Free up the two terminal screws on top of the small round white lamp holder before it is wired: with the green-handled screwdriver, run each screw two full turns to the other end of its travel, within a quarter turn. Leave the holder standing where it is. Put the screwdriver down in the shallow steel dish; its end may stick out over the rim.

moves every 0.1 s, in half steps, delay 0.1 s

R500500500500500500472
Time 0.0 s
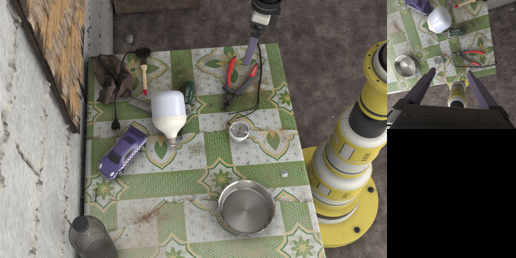C561 R535745446486599492525512596080e590628442

R492510506496490501500
R479524512491472504500
R468536516486458507500
R461542521482450509500
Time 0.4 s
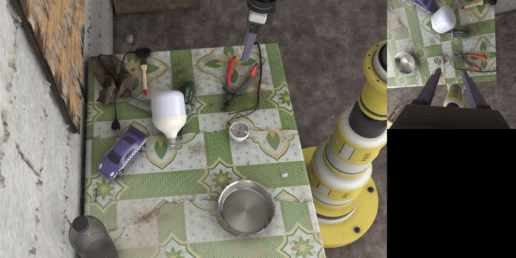C561 R532749447486598485511517598052e586630444

R458544523481448510500
R453550524478442517500
R448556527475436524500
R443558530474434529500
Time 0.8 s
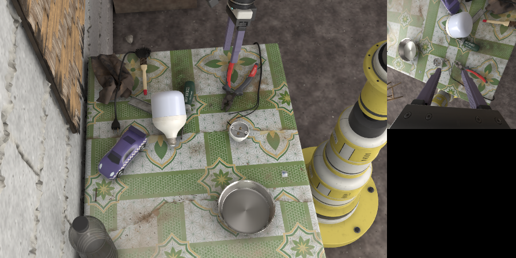C561 R522760453487592463468531589052e573642456

R442558531473434535500
R442560531473436542500
R443560533473438546500
R444558532473444546500
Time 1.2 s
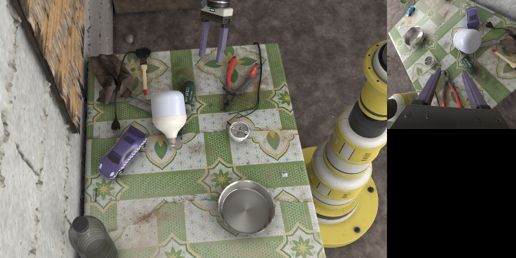C561 R510771459487580441426532560052e559665473

R445556529474452548500
R452562518477460544500
R462572501483470535500
R474572486489484524500
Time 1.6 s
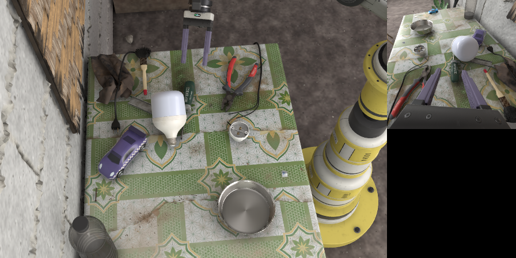C561 R498787465489561421402507519052e552697484

R487558480
R493536483499500503500
R497516492
hold
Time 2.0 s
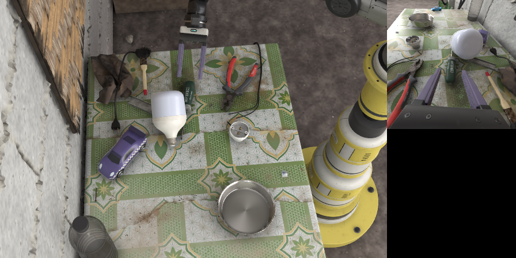C561 R495797461489557419401500514052e550715483

hold
hold
R499512496
R499524491
R499536484500498500500
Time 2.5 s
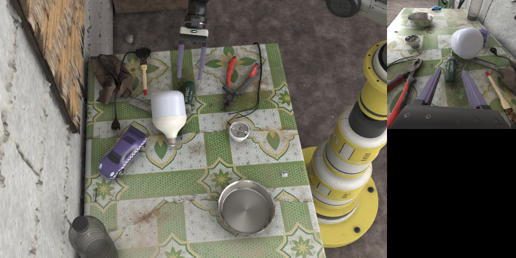C561 R495798461488557419401500514052e550716483

R499542477
R498536475
R496526476
R497516481
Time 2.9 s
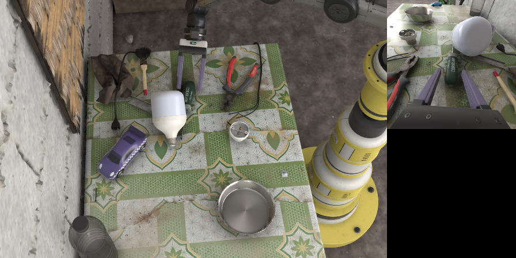C561 R495806457489557419401500513052e549723480

R498510487
hold
hold
R500500500500500500460
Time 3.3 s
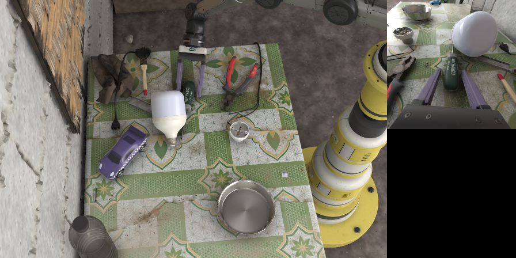C561 R494809453489557419401500513052e549724478

R500500500500500500460
R500500500500500500460
R500500500500500500467
hold
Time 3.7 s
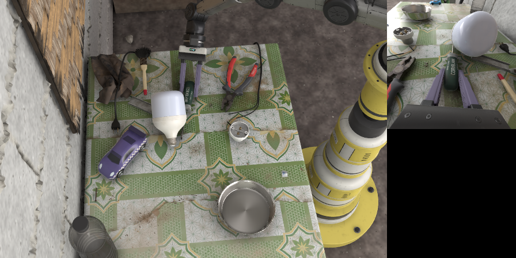C561 R494809453489557419401500513032e549724478

hold
R519480500504500499500
R536456496512500499500
R534438494524496503500
R531430489533492507500
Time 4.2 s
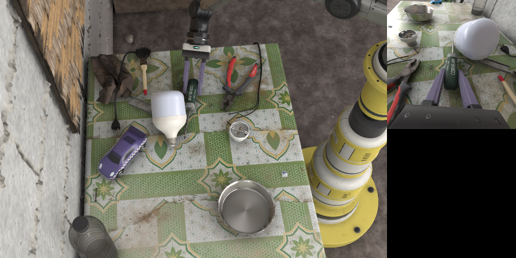C561 R497806453489559420401500514032e548713479

R529424483543490507500
R525418472552486509500
R519414463559484509500
R519414452565482507500
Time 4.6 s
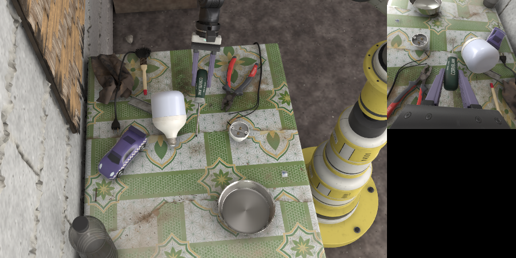C561 R504788449489582444401490505032e551678468

R519420445564480506500
R513434443555482504500
R511448445547484502500
R510454446546486501500
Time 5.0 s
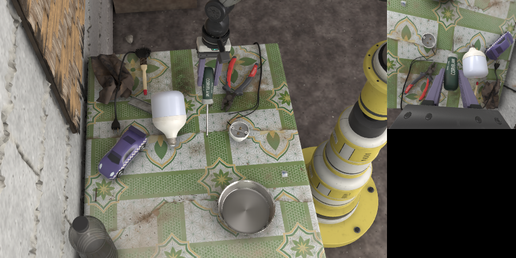C561 R508771437490598485402487485032e559652442

R510464443546486501500
R512474439547486502500
R514486438548486504500
R518508433552484509500
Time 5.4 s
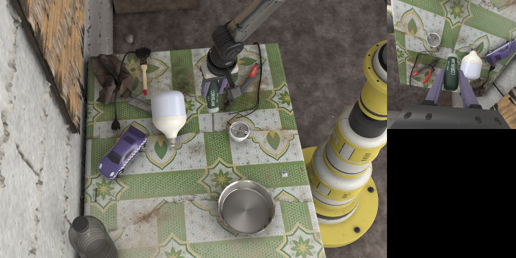C561 R511764426489598515404494472032e565647421

R521530434552484514500
R515534447542486516500
R510528467525490512500
R505514485511496505500
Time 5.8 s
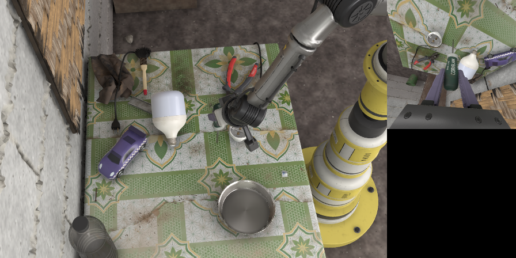C561 R514767412479585549409500460032e566656399

R502504496
hold
hold
R500512500500500500509
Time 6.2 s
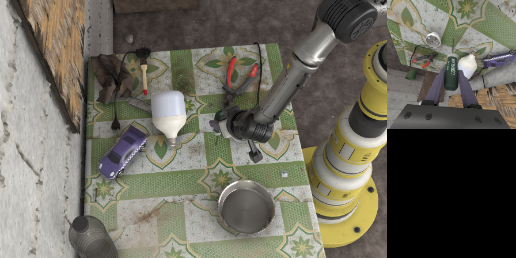C561 R515770408474580555410500457032e566659395

R500522500
R500522500
R500516500499500498500
R501510502492500496509
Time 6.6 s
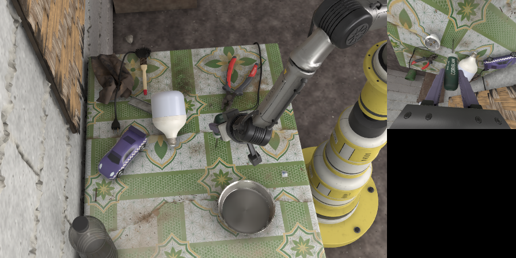C561 R515773408474579555410500457033e564661394

R503512501483500492500
R506514501470500484500
R504514499458500477500
R504514499453500476500
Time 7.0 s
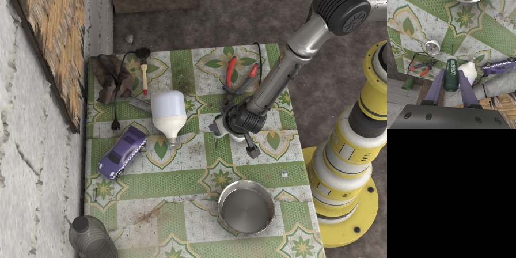C561 R515775408481589540410500457033e564658399

R504512499457500478500
R502510499465500483500
R502508499472500487500
R503508501486500493500
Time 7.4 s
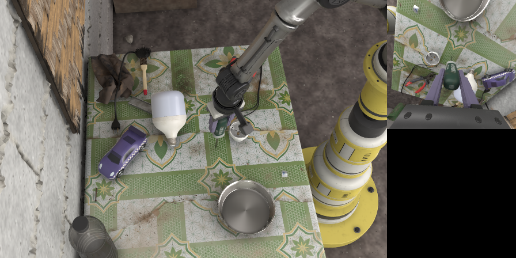C561 R516776407494599512410500456033e560654412

hold
hold
R502484503499488498490
R505462504499470498500
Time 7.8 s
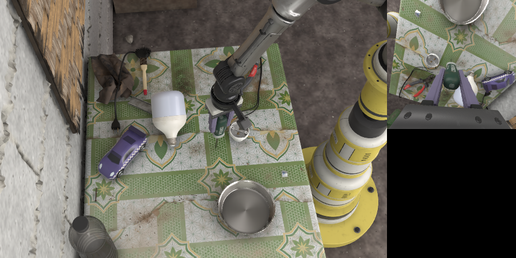C561 R516776407496600508411500455033e560654414

R506448508498442497500
R512448514496420491500
R513456516496408491500
R514466517494402492500
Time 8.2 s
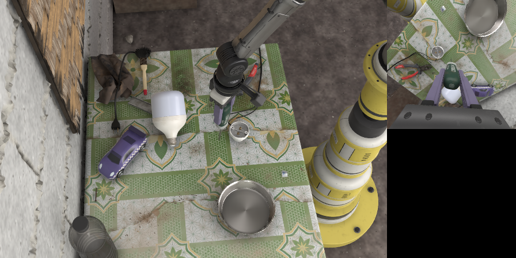C561 R518765410497600504442501418032e565647418

R517476515496400493500
R519486514498400497500
R522498512499400498500
R521504510500402500500
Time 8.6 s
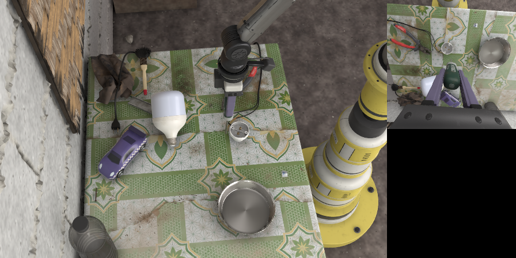C561 R522761413500600500515500401032e568643422

R521506510500402500500
R523504509502400499500
R523504509500400500500
R521506510500402500500
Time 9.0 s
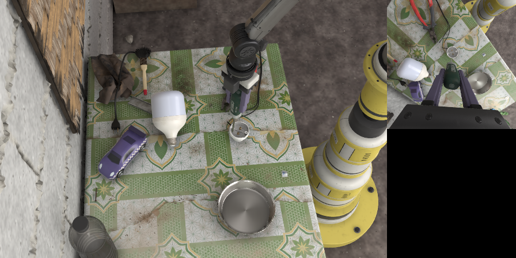C561 R527762415500600500579500438032e570642423

R519506511500410500500e501490504
R517504508500424500500
R511502505500454500500
hold
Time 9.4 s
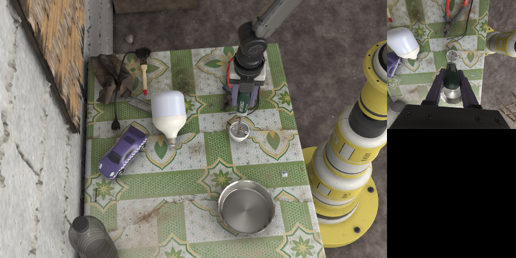C561 R531763417500600500600500496032e571640424

hold
hold
R500502500500478500500
R500502500500452500500
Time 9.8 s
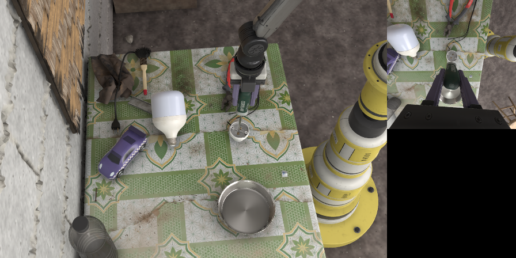C561 R531763417500600500600500501032e571640424

R500502500500430500500
R500502500500414500500
R498504501500406500500
R498504501500404500500
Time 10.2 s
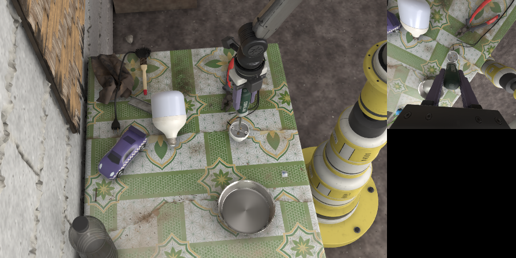C561 R531764417500600500583500555032e571640424

R501504502500404500500
R500504500498406501500
R498504501498416501500
R498502501500432500500
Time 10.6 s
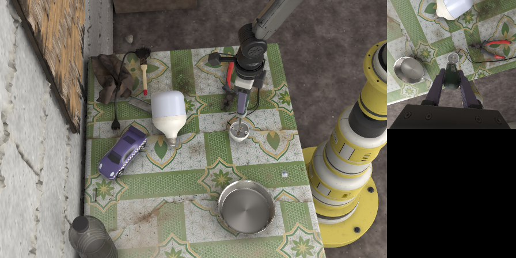C561 R531765417500600500526500596032e570641424

R498500501500460500500
R500500500500486500500
hold
hold
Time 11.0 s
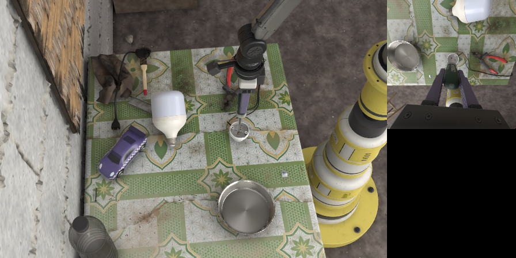C561 R531765417500600500501500600032e570641424

R500502500
R500504500
R500508500
R499508498
R500506500
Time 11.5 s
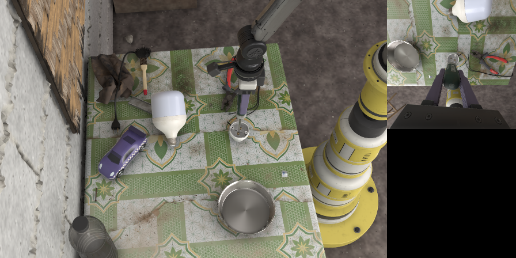C561 R530766417500600500502500600032e569642424

hold
hold
R500498500
R500492500
R498494501
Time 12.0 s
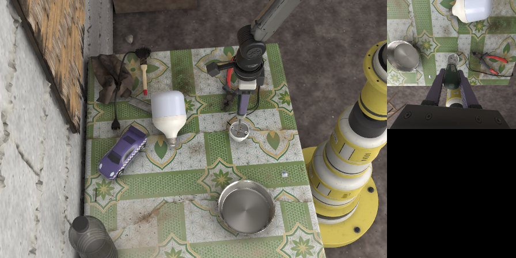C561 R530766417500600500502500600032e569642424

R498502501
R500508500
R500508500
hold
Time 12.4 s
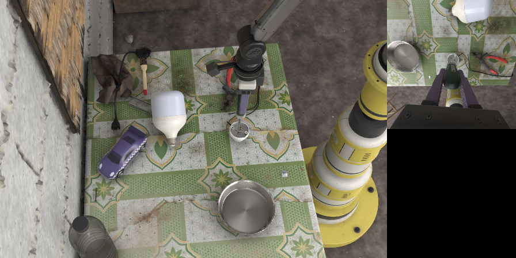C561 R530766418500600500502500600032e569642424

R500502500
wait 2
R502502499500546500500
R502502499500594500500
R502502499500608500500
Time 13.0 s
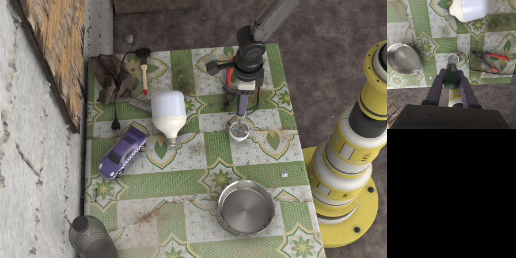C561 R530767417500600500516500599032e569642424

R502502499500610500500
R502502499500610500500
R500502500500610500500
R500502500500610500500
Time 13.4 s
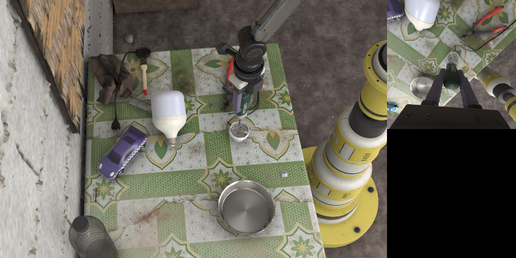C561 R531767417500600500584500554032e569642424

R500502500500612500500
R499502498500612500500
R499502498500610500500
R499502498501610502500
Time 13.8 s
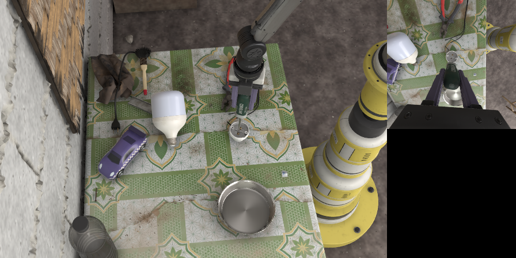C561 R530767417500600500596500473032e569642424

R499502498501610502500
R499502498500610500500
R498502501500610500500
R498502501500610500500
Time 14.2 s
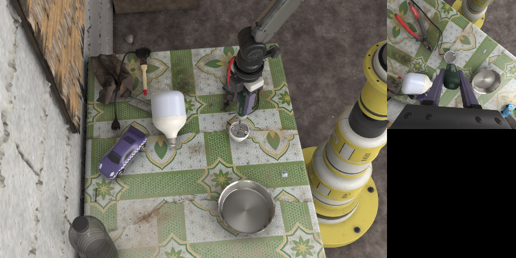C561 R530767417500600500544500410032e569643424

R500502500500612500500
R500502500501612502500
R500502500500610500500
R498502501500610500500
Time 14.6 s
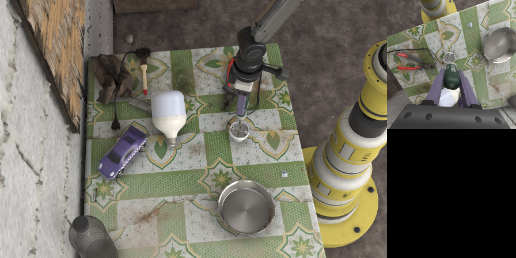C561 R530767417500600500461500408032e569643424

R498502501500610500500e492498498
R498502501500610500500
R500502500500610500500
R501502502500610500500
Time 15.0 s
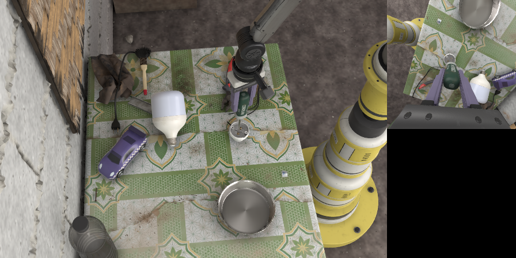C561 R530767417500600500405500468032e568642424

R501502502500610500500
R501502502500610500500
R500502500500610500500
R500502500500612500500
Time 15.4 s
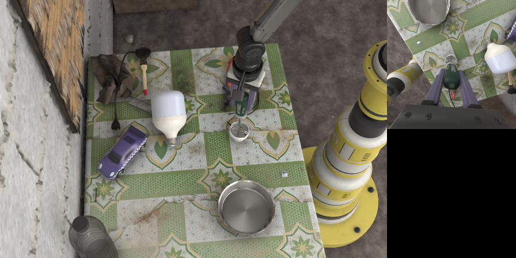C561 R530767417500600500413500549032e569642424

R501502502500604500500
R500502500500564500500
R500502500
hold
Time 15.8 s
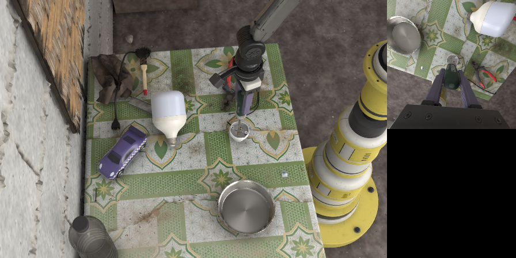C561 R530767418500600500462500593032e569642424

hold
R500492500
R500484500500492500500
R499484498500452500500
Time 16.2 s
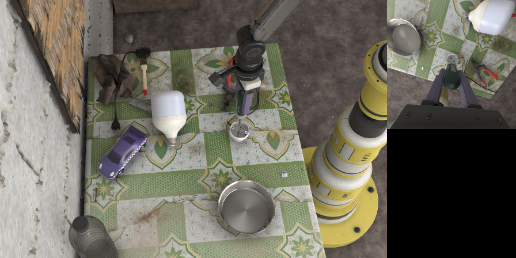C561 R530766417501600500466500594032e569642424

R499490498500412500500
R500496500500394500500
R500498500500390500500
R499500498498390501500
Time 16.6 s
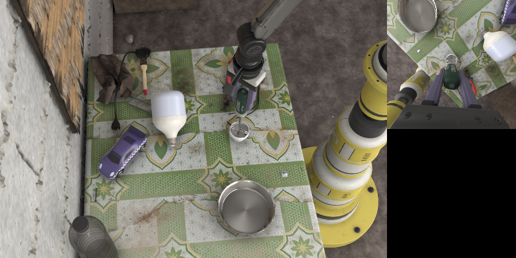C561 R530764417500600500415500553032e570641424

R499500498500390500500
R500500500500390500500
R502500499500390500500
R502500499500390500500
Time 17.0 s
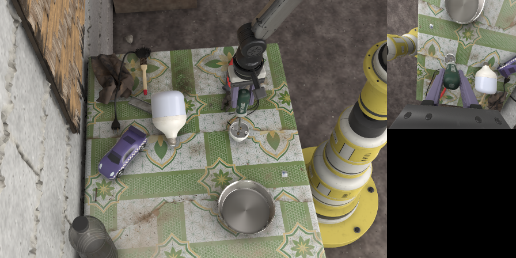C561 R530764417500600500404500471032e571641424

R502498499500390500500
R500498500500390500500
R500500500500390500500
R502500499502390499500
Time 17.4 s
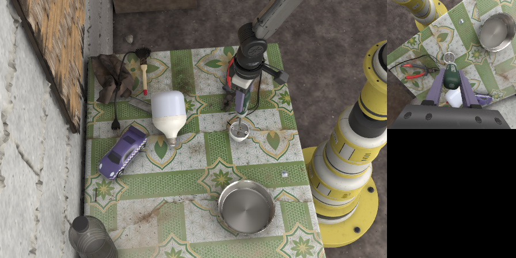C561 R530764417500600500458500409032e571641424

R502500499500390500500
R500498500500390500500
R500498500500390500500
R500500500500390500500
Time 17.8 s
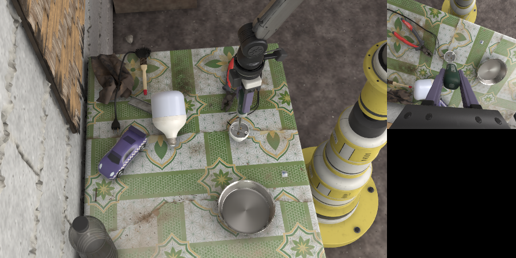C561 R530764417500600500540500408032e571641424

R501500502500390500500
R501500502500390500500
R501500502500390500500
R501500502500390500500
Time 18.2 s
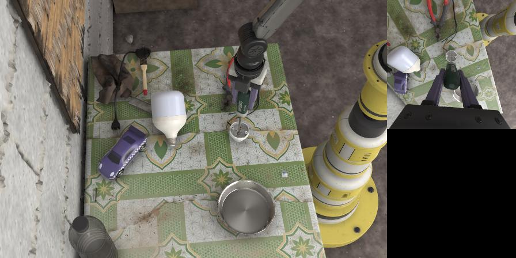C561 R531764417500600500595500469032e571641424

R501500502500390500500e494496499
R500500500500388500500
R500504500500388500500
R498504501500390500500
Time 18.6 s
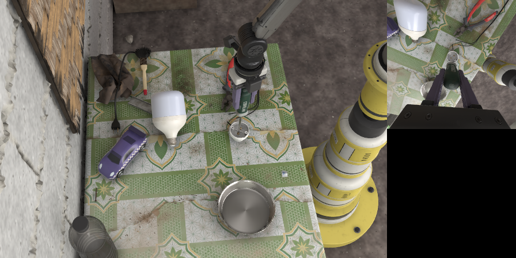C561 R531764417500600500586500551032e570641424

R498504501500390500500
R498502501500390500500
R500502500498398501500
R500502500498436501500
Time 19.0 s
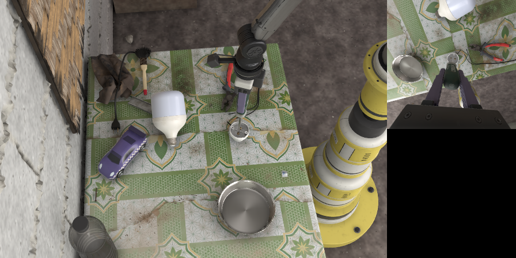C561 R530765417500600500520500598032e570641424

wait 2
R500498500500500500500
hold
R498502501
R498506501
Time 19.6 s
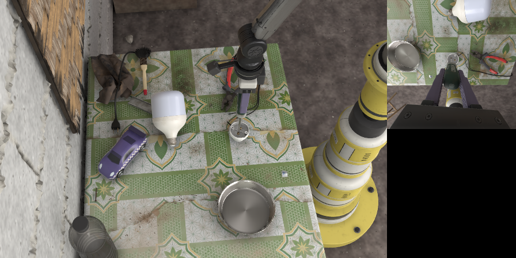C561 R531765417500600500501500600032e570641424

R500508500
R500508500
hold
hold
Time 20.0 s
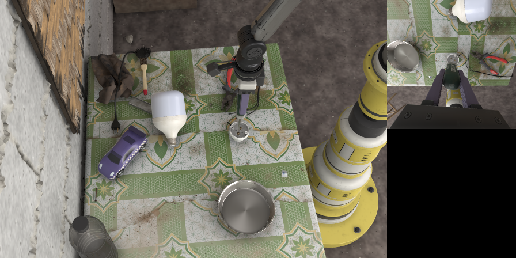C561 R530767418500600500501500600032e569642424

R502502499500546500500
R502502499500594500500
R502502499500608500500
R502502499500610500500
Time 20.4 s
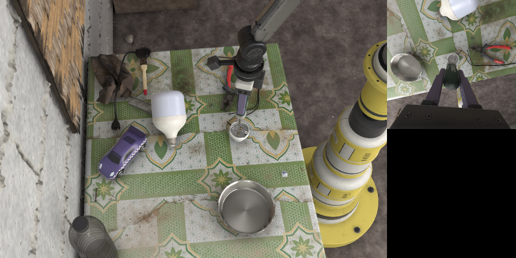C561 R530767417500600500536500593032e569642424

R502502499500610500500
R500502500500610500500
R500502500500610500500
R500502500500610500500
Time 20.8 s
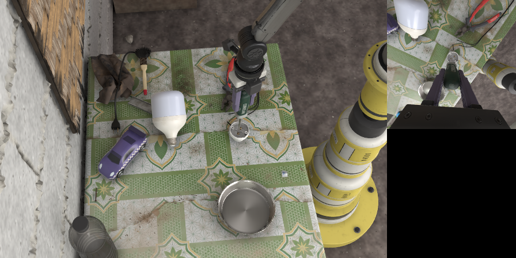C561 R531767417500600500593500536032e569642424

R502502499500610500500
R502502499500612500500
R499502498500610500500
R499502498500610500500
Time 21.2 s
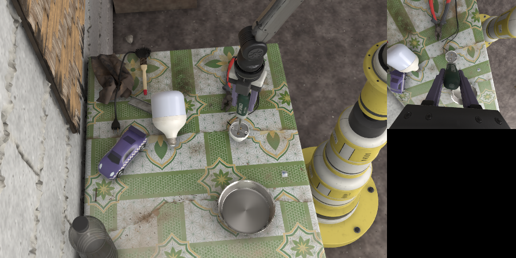C561 R531767417500600500588500453032e569642424

R499502498500610500500
R500502500500610500500
R500502500500610500500
R500502500500610500500
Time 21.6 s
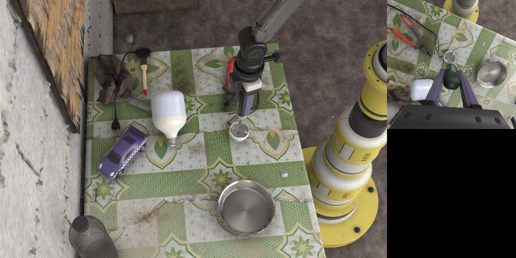C561 R531767417500600500524500403032e569642424

R498502501500610500500
R498502501500612500500
R498502501500612500500
R500502500500610500500
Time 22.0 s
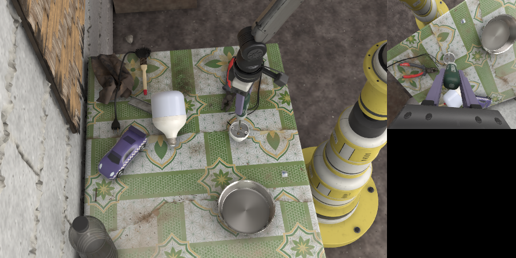C561 R530767417500600500443500418032e569643424

R500502500500610500500e492498498
R500502500500610500500
R501502502500610500500
R501502502500610500500
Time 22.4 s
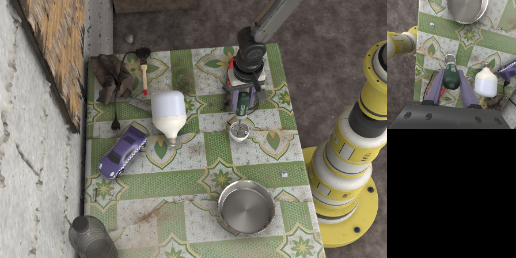C561 R530767417500600500401500488032e569642423

R501502502500610500500
R501502502500610500500
R501502502500610500500
R501502502500604500500
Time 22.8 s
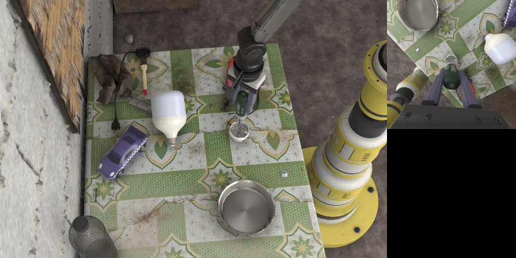C561 R530767417500600500425500566032e569642424

R501502502500564500500
R500502500500522500500
hold
hold
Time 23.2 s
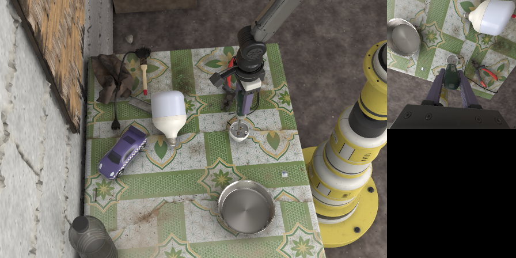C561 R530767417500600500466500594032e569642424

R500492500
R500484500500492500500
R498484501500452500500
R500492500500410500500
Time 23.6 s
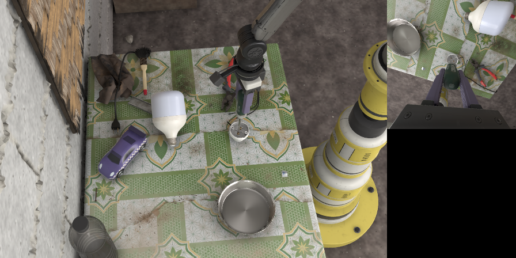C561 R530765417500600500464500593032e570641424

R499496498500394500500
R499498498500392500500
R500498500500392500500
R501498502500390500500
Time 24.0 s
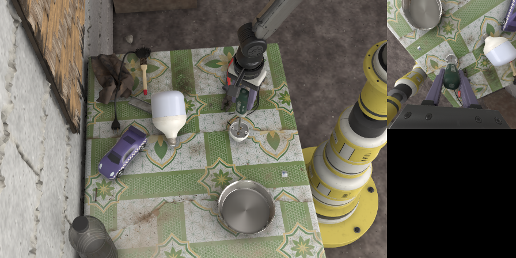C561 R530764417500600500410500544032e571641424

R502500503499390498500
R502500503499392498500
R503500505500392500500
R503500505501390502500
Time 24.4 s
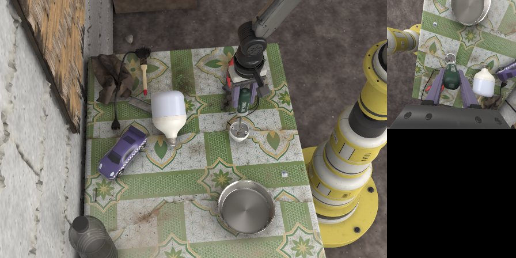C561 R531764418500600500407500463032e571641425

R503500505500390500500
R503498505500390500500
R502498506500390500500
R504500507502390499500
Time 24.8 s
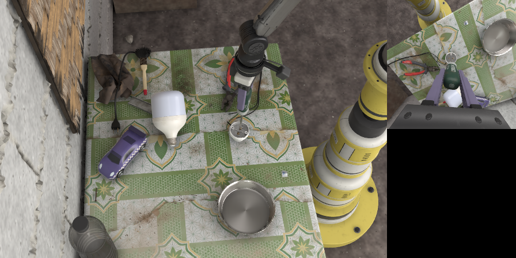C561 R531764419500600500456500410032e571640425

R504500507500390500500
R503500505500390500500
R503500505500392500500
R502500506500392500500
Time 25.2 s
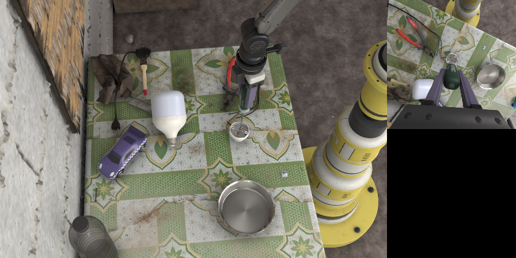C561 R532764420500600500548500412032e572640426

R502500506500390500500
R501498504500390500500
R499498503500390500500
R501500502500390500500e496496501
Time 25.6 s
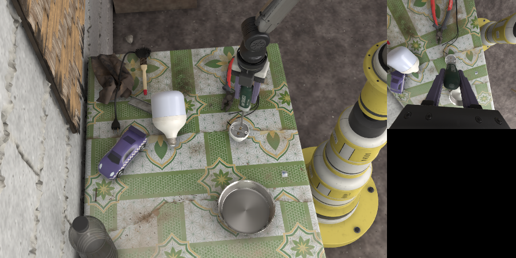C561 R533764421500600500597500476032e572640427

R501502502500392500500e493496500
R498504501500392500500
R498504501500390500500
R498504501498390501500
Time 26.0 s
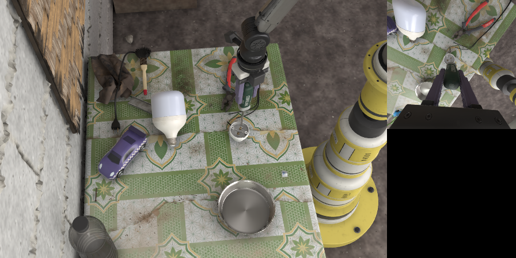C561 R532764422500600500583500556032e571640427

R500502500498390501500
R500502500500398500500
R500502500500438500500
R500500500500478500500
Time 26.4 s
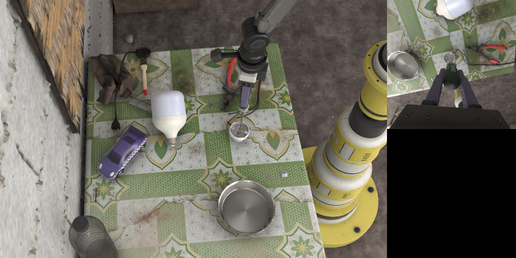C561 R532765422500600500515500599032e571640427

hold
hold
R500502500
R500506500
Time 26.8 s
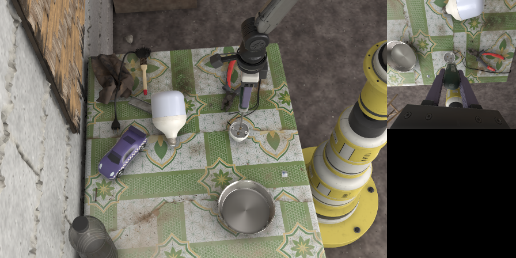C561 R532765422500600500505500600032e571640427

R500510500
R500508500
R500504500
hold
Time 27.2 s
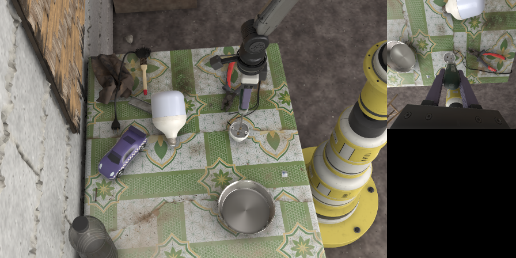C561 R532767422500600500505500600032e569641427

hold
R500502500500548500500
R502502499500594500500
R502502499500608500500
R502502499500610500500
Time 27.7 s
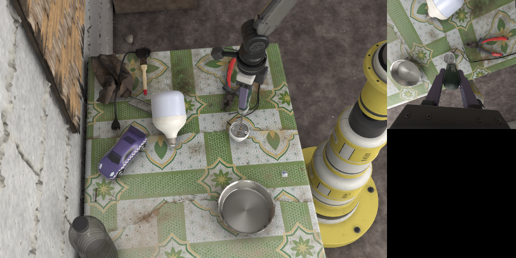C561 R532767422500600500549500587032e570641427

R502502499500612500500
R502502499500612500500
R500502500500612500500
R500502500500610500500
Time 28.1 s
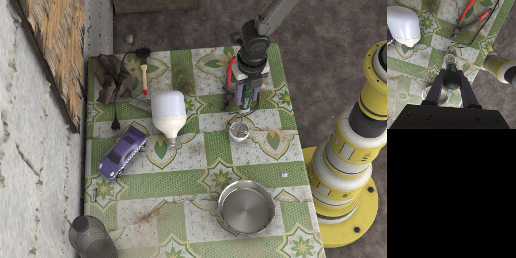C561 R533767422500600500598500521032e570641426

R499502498500610500500
R499502498500612500500
R499502498500612500500
R500502500500610500500
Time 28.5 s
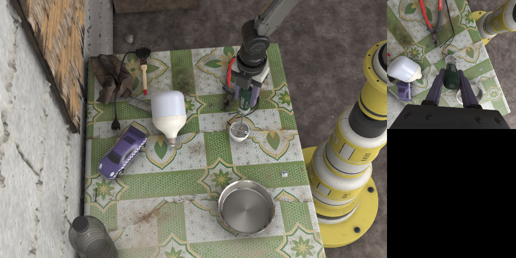C561 R532767421500600500580500441032e570641426

R500502500500610500500
R500502500500610500500
R500502500500610500500
R500502500500610500500
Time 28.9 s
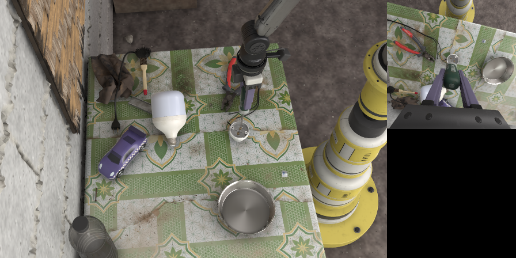C561 R532767421500600500509500400032e570641426

R498502501500610500500
R498502501500610500500
R498502501500610500500
R500502500500610500500
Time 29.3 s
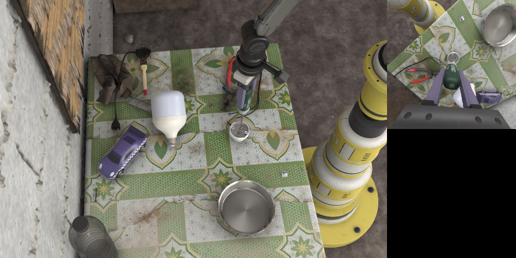C561 R532767421500600500432500427032e570642426

R500502500500610500500
R500502500500610500500
R501502502500610500500
R501502502500610500500e491498501
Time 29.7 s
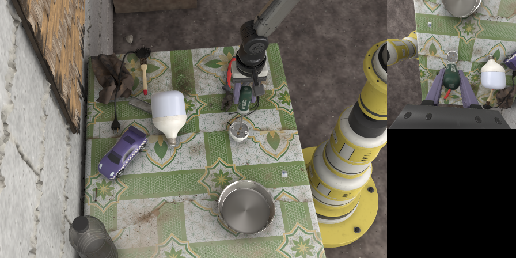C561 R532767421500600500400500503032e570642426

R501502502500610500500
R501502502500610500500
R501502502500610500500
R500502500500604500500
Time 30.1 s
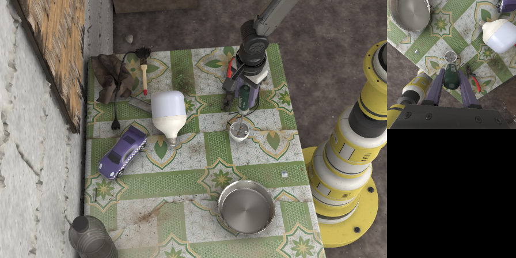C561 R532767422500600500436500576032e569641426

R500502500500564500500
R500502500500522500500
hold
hold
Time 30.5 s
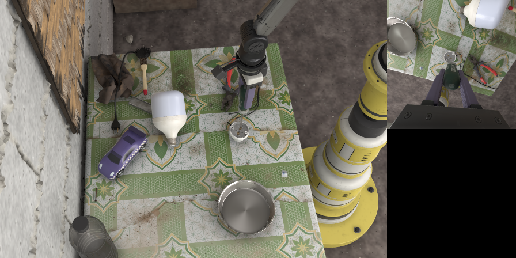C561 R532767422500600500470500596032e569641426

R500492500
R500484500500490500500
R500484500500452500500
R500490500500412500500
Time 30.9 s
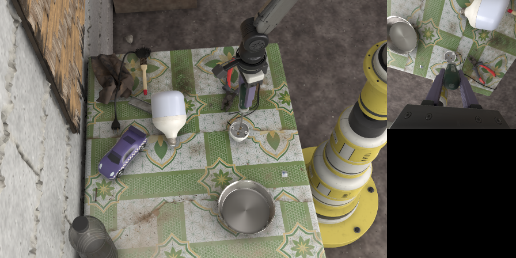C561 R532765422500600500463500593032e570640427

R499496498500394500500
R499500498500390500500
R499500498500390500500
R499498498500390500500
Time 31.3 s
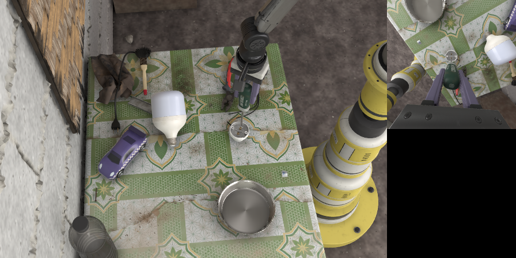C561 R532764422500600500407500538032e571640426

R500498500500390500500
R500500500500390500500
R500500500500390500500
R500500500500390500500
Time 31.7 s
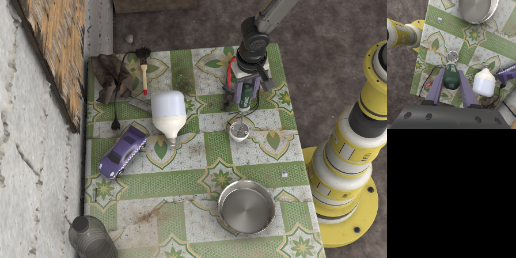C561 R532764421500600500410500456032e571640426

R502500499500390500500
R502500499500390500500
R502498499502390499500
R500498500502390499500
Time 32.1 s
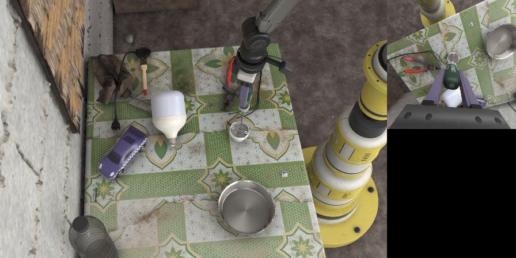C561 R532764421500600500473500404032e572640426

R500500500500388500500
R501500502500390500500
R501500502500390500500
R501500502500390500500
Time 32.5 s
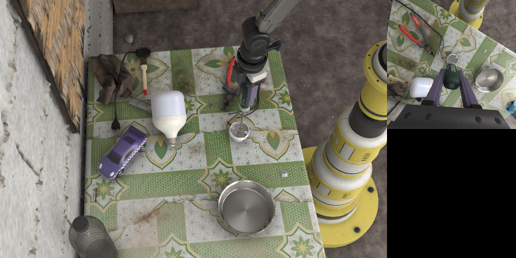C561 R532764421500600500555500416032e572640426

R500500500500390500500
R500498500500390500500
R500498500500390500500
R498500501500390500500
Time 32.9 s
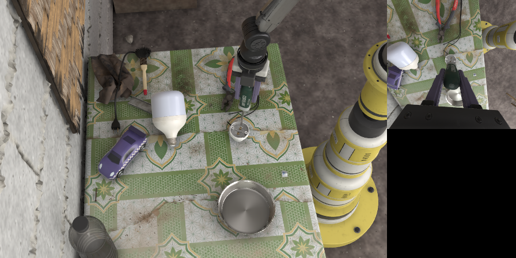C561 R533764421500600500599500485032e572640427

R499502503500390500500
R501504502500390500500
R500502500500390500500
R498502501500388500500e492498498
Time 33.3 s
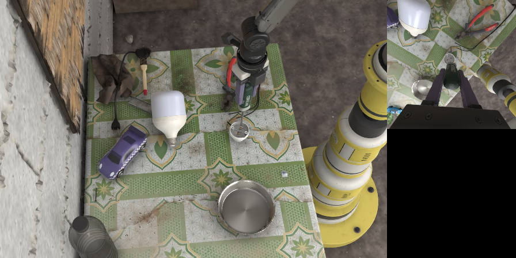C561 R532764422500600500577500564032e572640427

R498504501500388500500
R500504500500398500500
R499502498498438501500
R500500500500478500500
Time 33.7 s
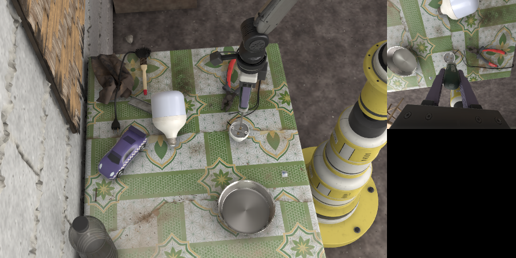C561 R532765422500600500510500600032e570640427

hold
hold
R500502500
R500506500
R500508500
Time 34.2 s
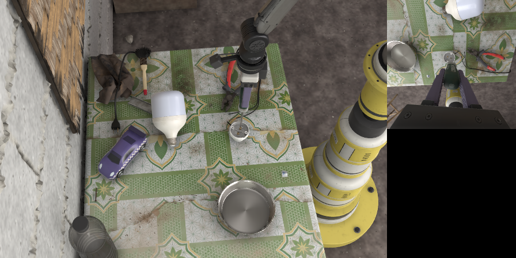C561 R532765422500600500505500600032e570641427

R500508500
R500506500
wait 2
R502500499
R501494497
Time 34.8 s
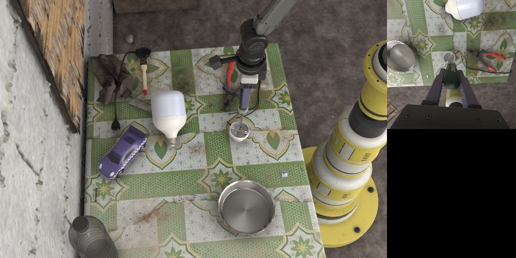C561 R532766422500600500506500600032e569641426

hold
R500500500
R500506500
R500508500
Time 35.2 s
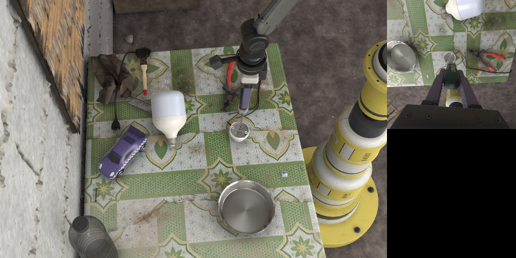C561 R532766421500600500506500600032e570641426

R500506500
hold
hold
R502502499500546500500
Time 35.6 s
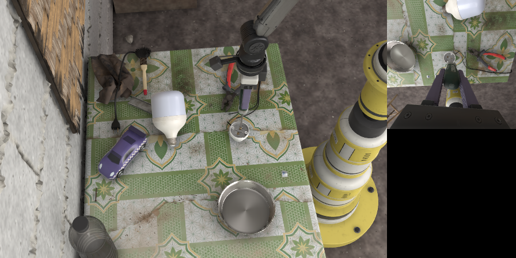C561 R532767422500600500506500600032e569641426

R502502499500594500500
R502502499498610501500
R502502499498610501500
R500502500500610500500
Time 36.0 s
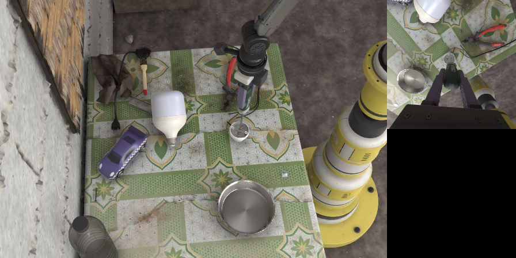C561 R532767421500600500566500575032e570641426

R500502500500610500500
R500502500500610500500
R502502499500612500500
R502502499500612500500
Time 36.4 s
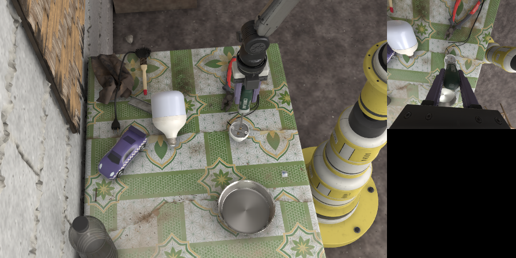C561 R532767421500600500600500501032e570641426

R500502500500610500500
R499502498500610500500
R499502498500610500500
R500502500500610500500
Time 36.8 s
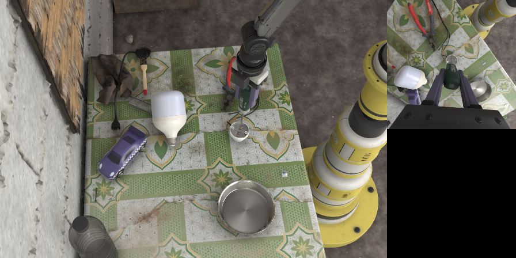C561 R532767421500600501566501425032e570641426

R500502500498610501500
R500502500498610501500
R499502498500610500500
R499502498500610500500
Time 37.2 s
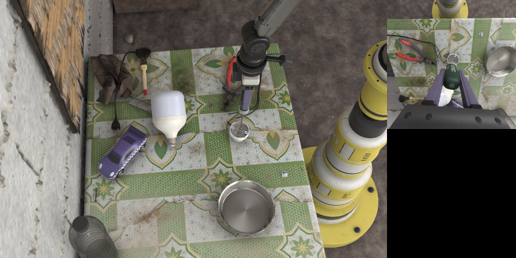C561 R532767421500600500488500401032e570642426

R500502500498610501500
R500502500498610501500
R500502500500610500500
R500502500500610500500
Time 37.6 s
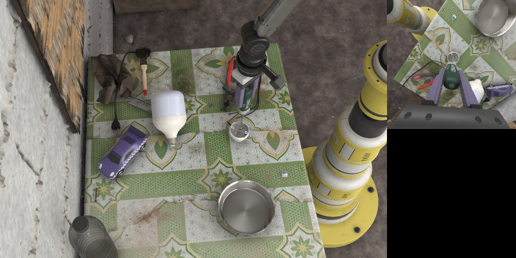C561 R532767421500600501418500443032e570642426

R501502502498610501500
R501502502498610501500e491498501
R500502500500612500500
R500502500500612500500
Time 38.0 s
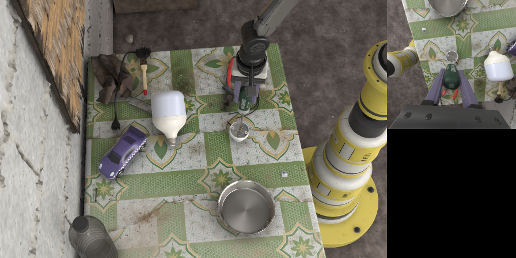C561 R532767421500600500403500524032e569641426

R500502500500610500500
R501502502498610501500
R501502502498602501500
R500502500500564500500
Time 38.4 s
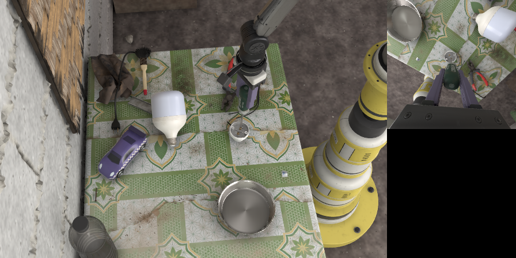C561 R532767422500600500453500588032e569641426

hold
hold
hold
R500492500
R502478499498498501500
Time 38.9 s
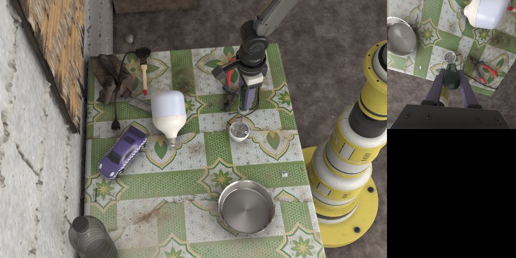C561 R532767422500600500470500595032e569641426

R500464493494488506500
R500460481488476510500
R499480462482470512500
R501504447477470513500
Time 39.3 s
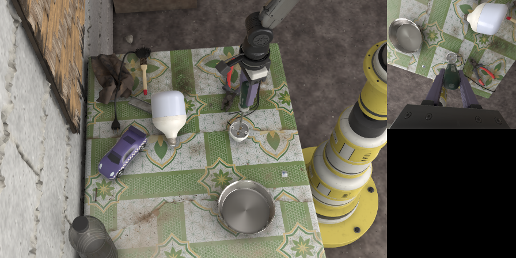C561 R532760419496600495461503592032e575637427

R504516440473470513500
R505518439473470513500e501522502
R502520438474472515500e510532501
R501520437473472518500
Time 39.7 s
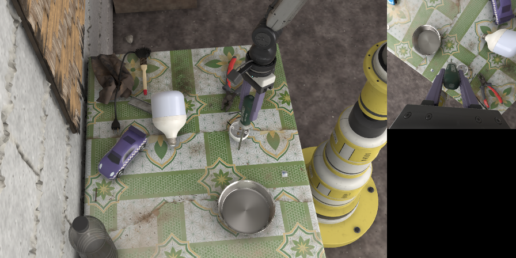C561 R533763407489596475441514579032e575639427

R505522435472472519500
R504524426468470524500
R504528416467466529500
R505530410465466535500
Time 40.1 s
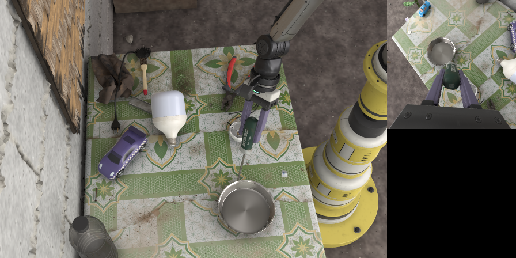C561 R533768392483587453423518561032e577649426

R507530405462466540500
R506526415466470539500
R505520435473480532500
R504510459483488521500
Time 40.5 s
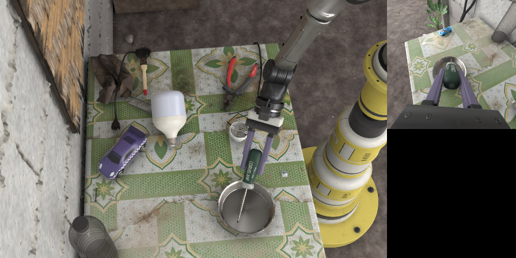C561 R534774372477566428407507536032e577666423

R504504481
hold
hold
hold
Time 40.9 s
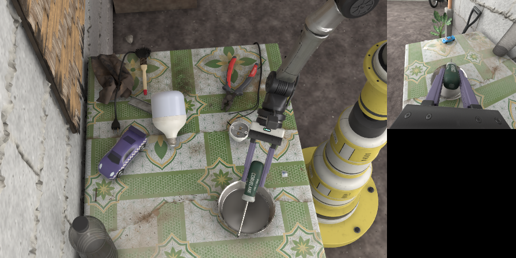C561 R535776367475558422405500531032e577672422

R499514496500498500509
R496528491
R497542488500500500500
R496552486502502499509
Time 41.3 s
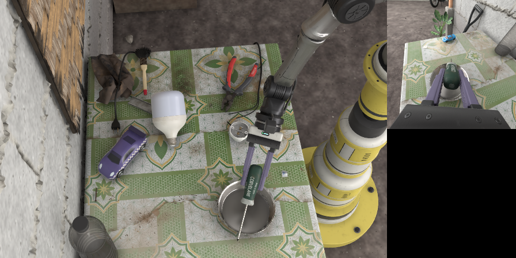C561 R534779366476558422405500530033e575675421

R497558485504500499500
R497560488504500499500
R498560489506500498509
R498558489508500497500
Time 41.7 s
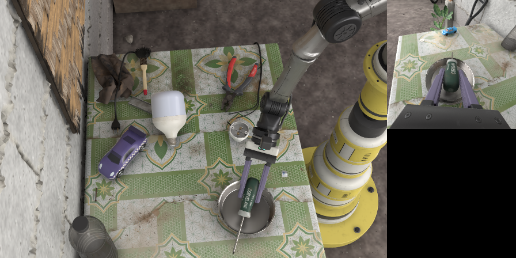C561 R533793362476560424405500530033e571685417

R496550491506500498500
R497542492504502499500
R497530495504502499500
R499518498504500499513
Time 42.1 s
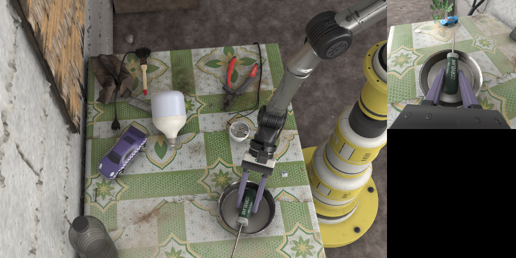C561 R533804360476564426405500531033e569694414

R499508498
hold
hold
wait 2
R503478512
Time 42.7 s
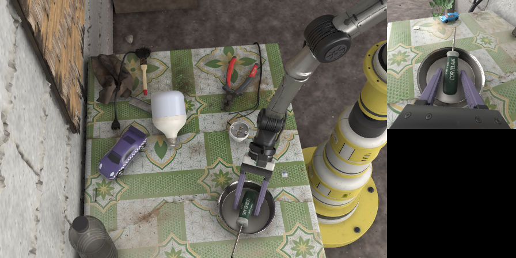C561 R533806360477565427405500531046e568696413

R508452526
R510426537
R513410542499500498534
R512402540
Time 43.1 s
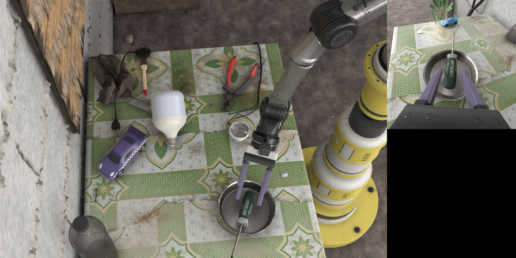C561 R534796365476565427405500531046e571686417

R511402536
R509416528
R506436520
R504464509
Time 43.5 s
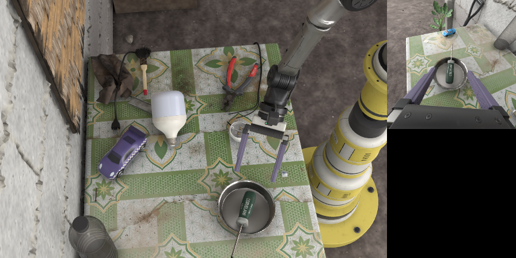C561 R537775373476564427405500531080e578667424

hold
R500500500
hold
hold
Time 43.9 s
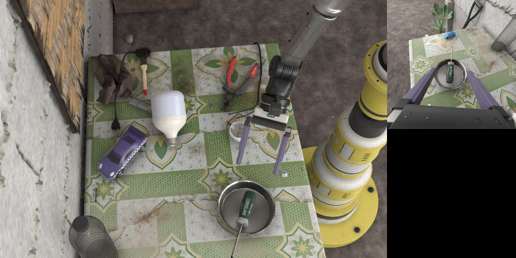C561 R537771374477564427405501531080e580663425

hold
hold
hold
hold
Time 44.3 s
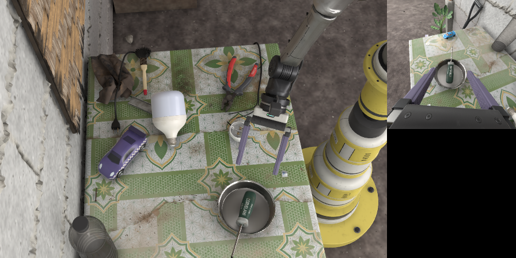C561 R537771374477564427405501531080e580663425

hold
hold
hold
hold
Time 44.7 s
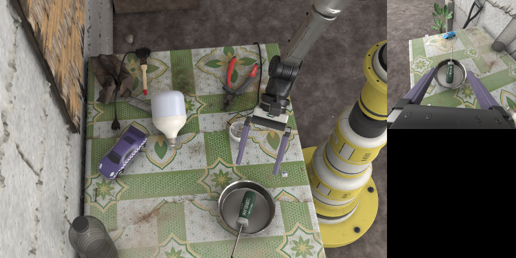C561 R537771374477564427405501531080e580663425

done
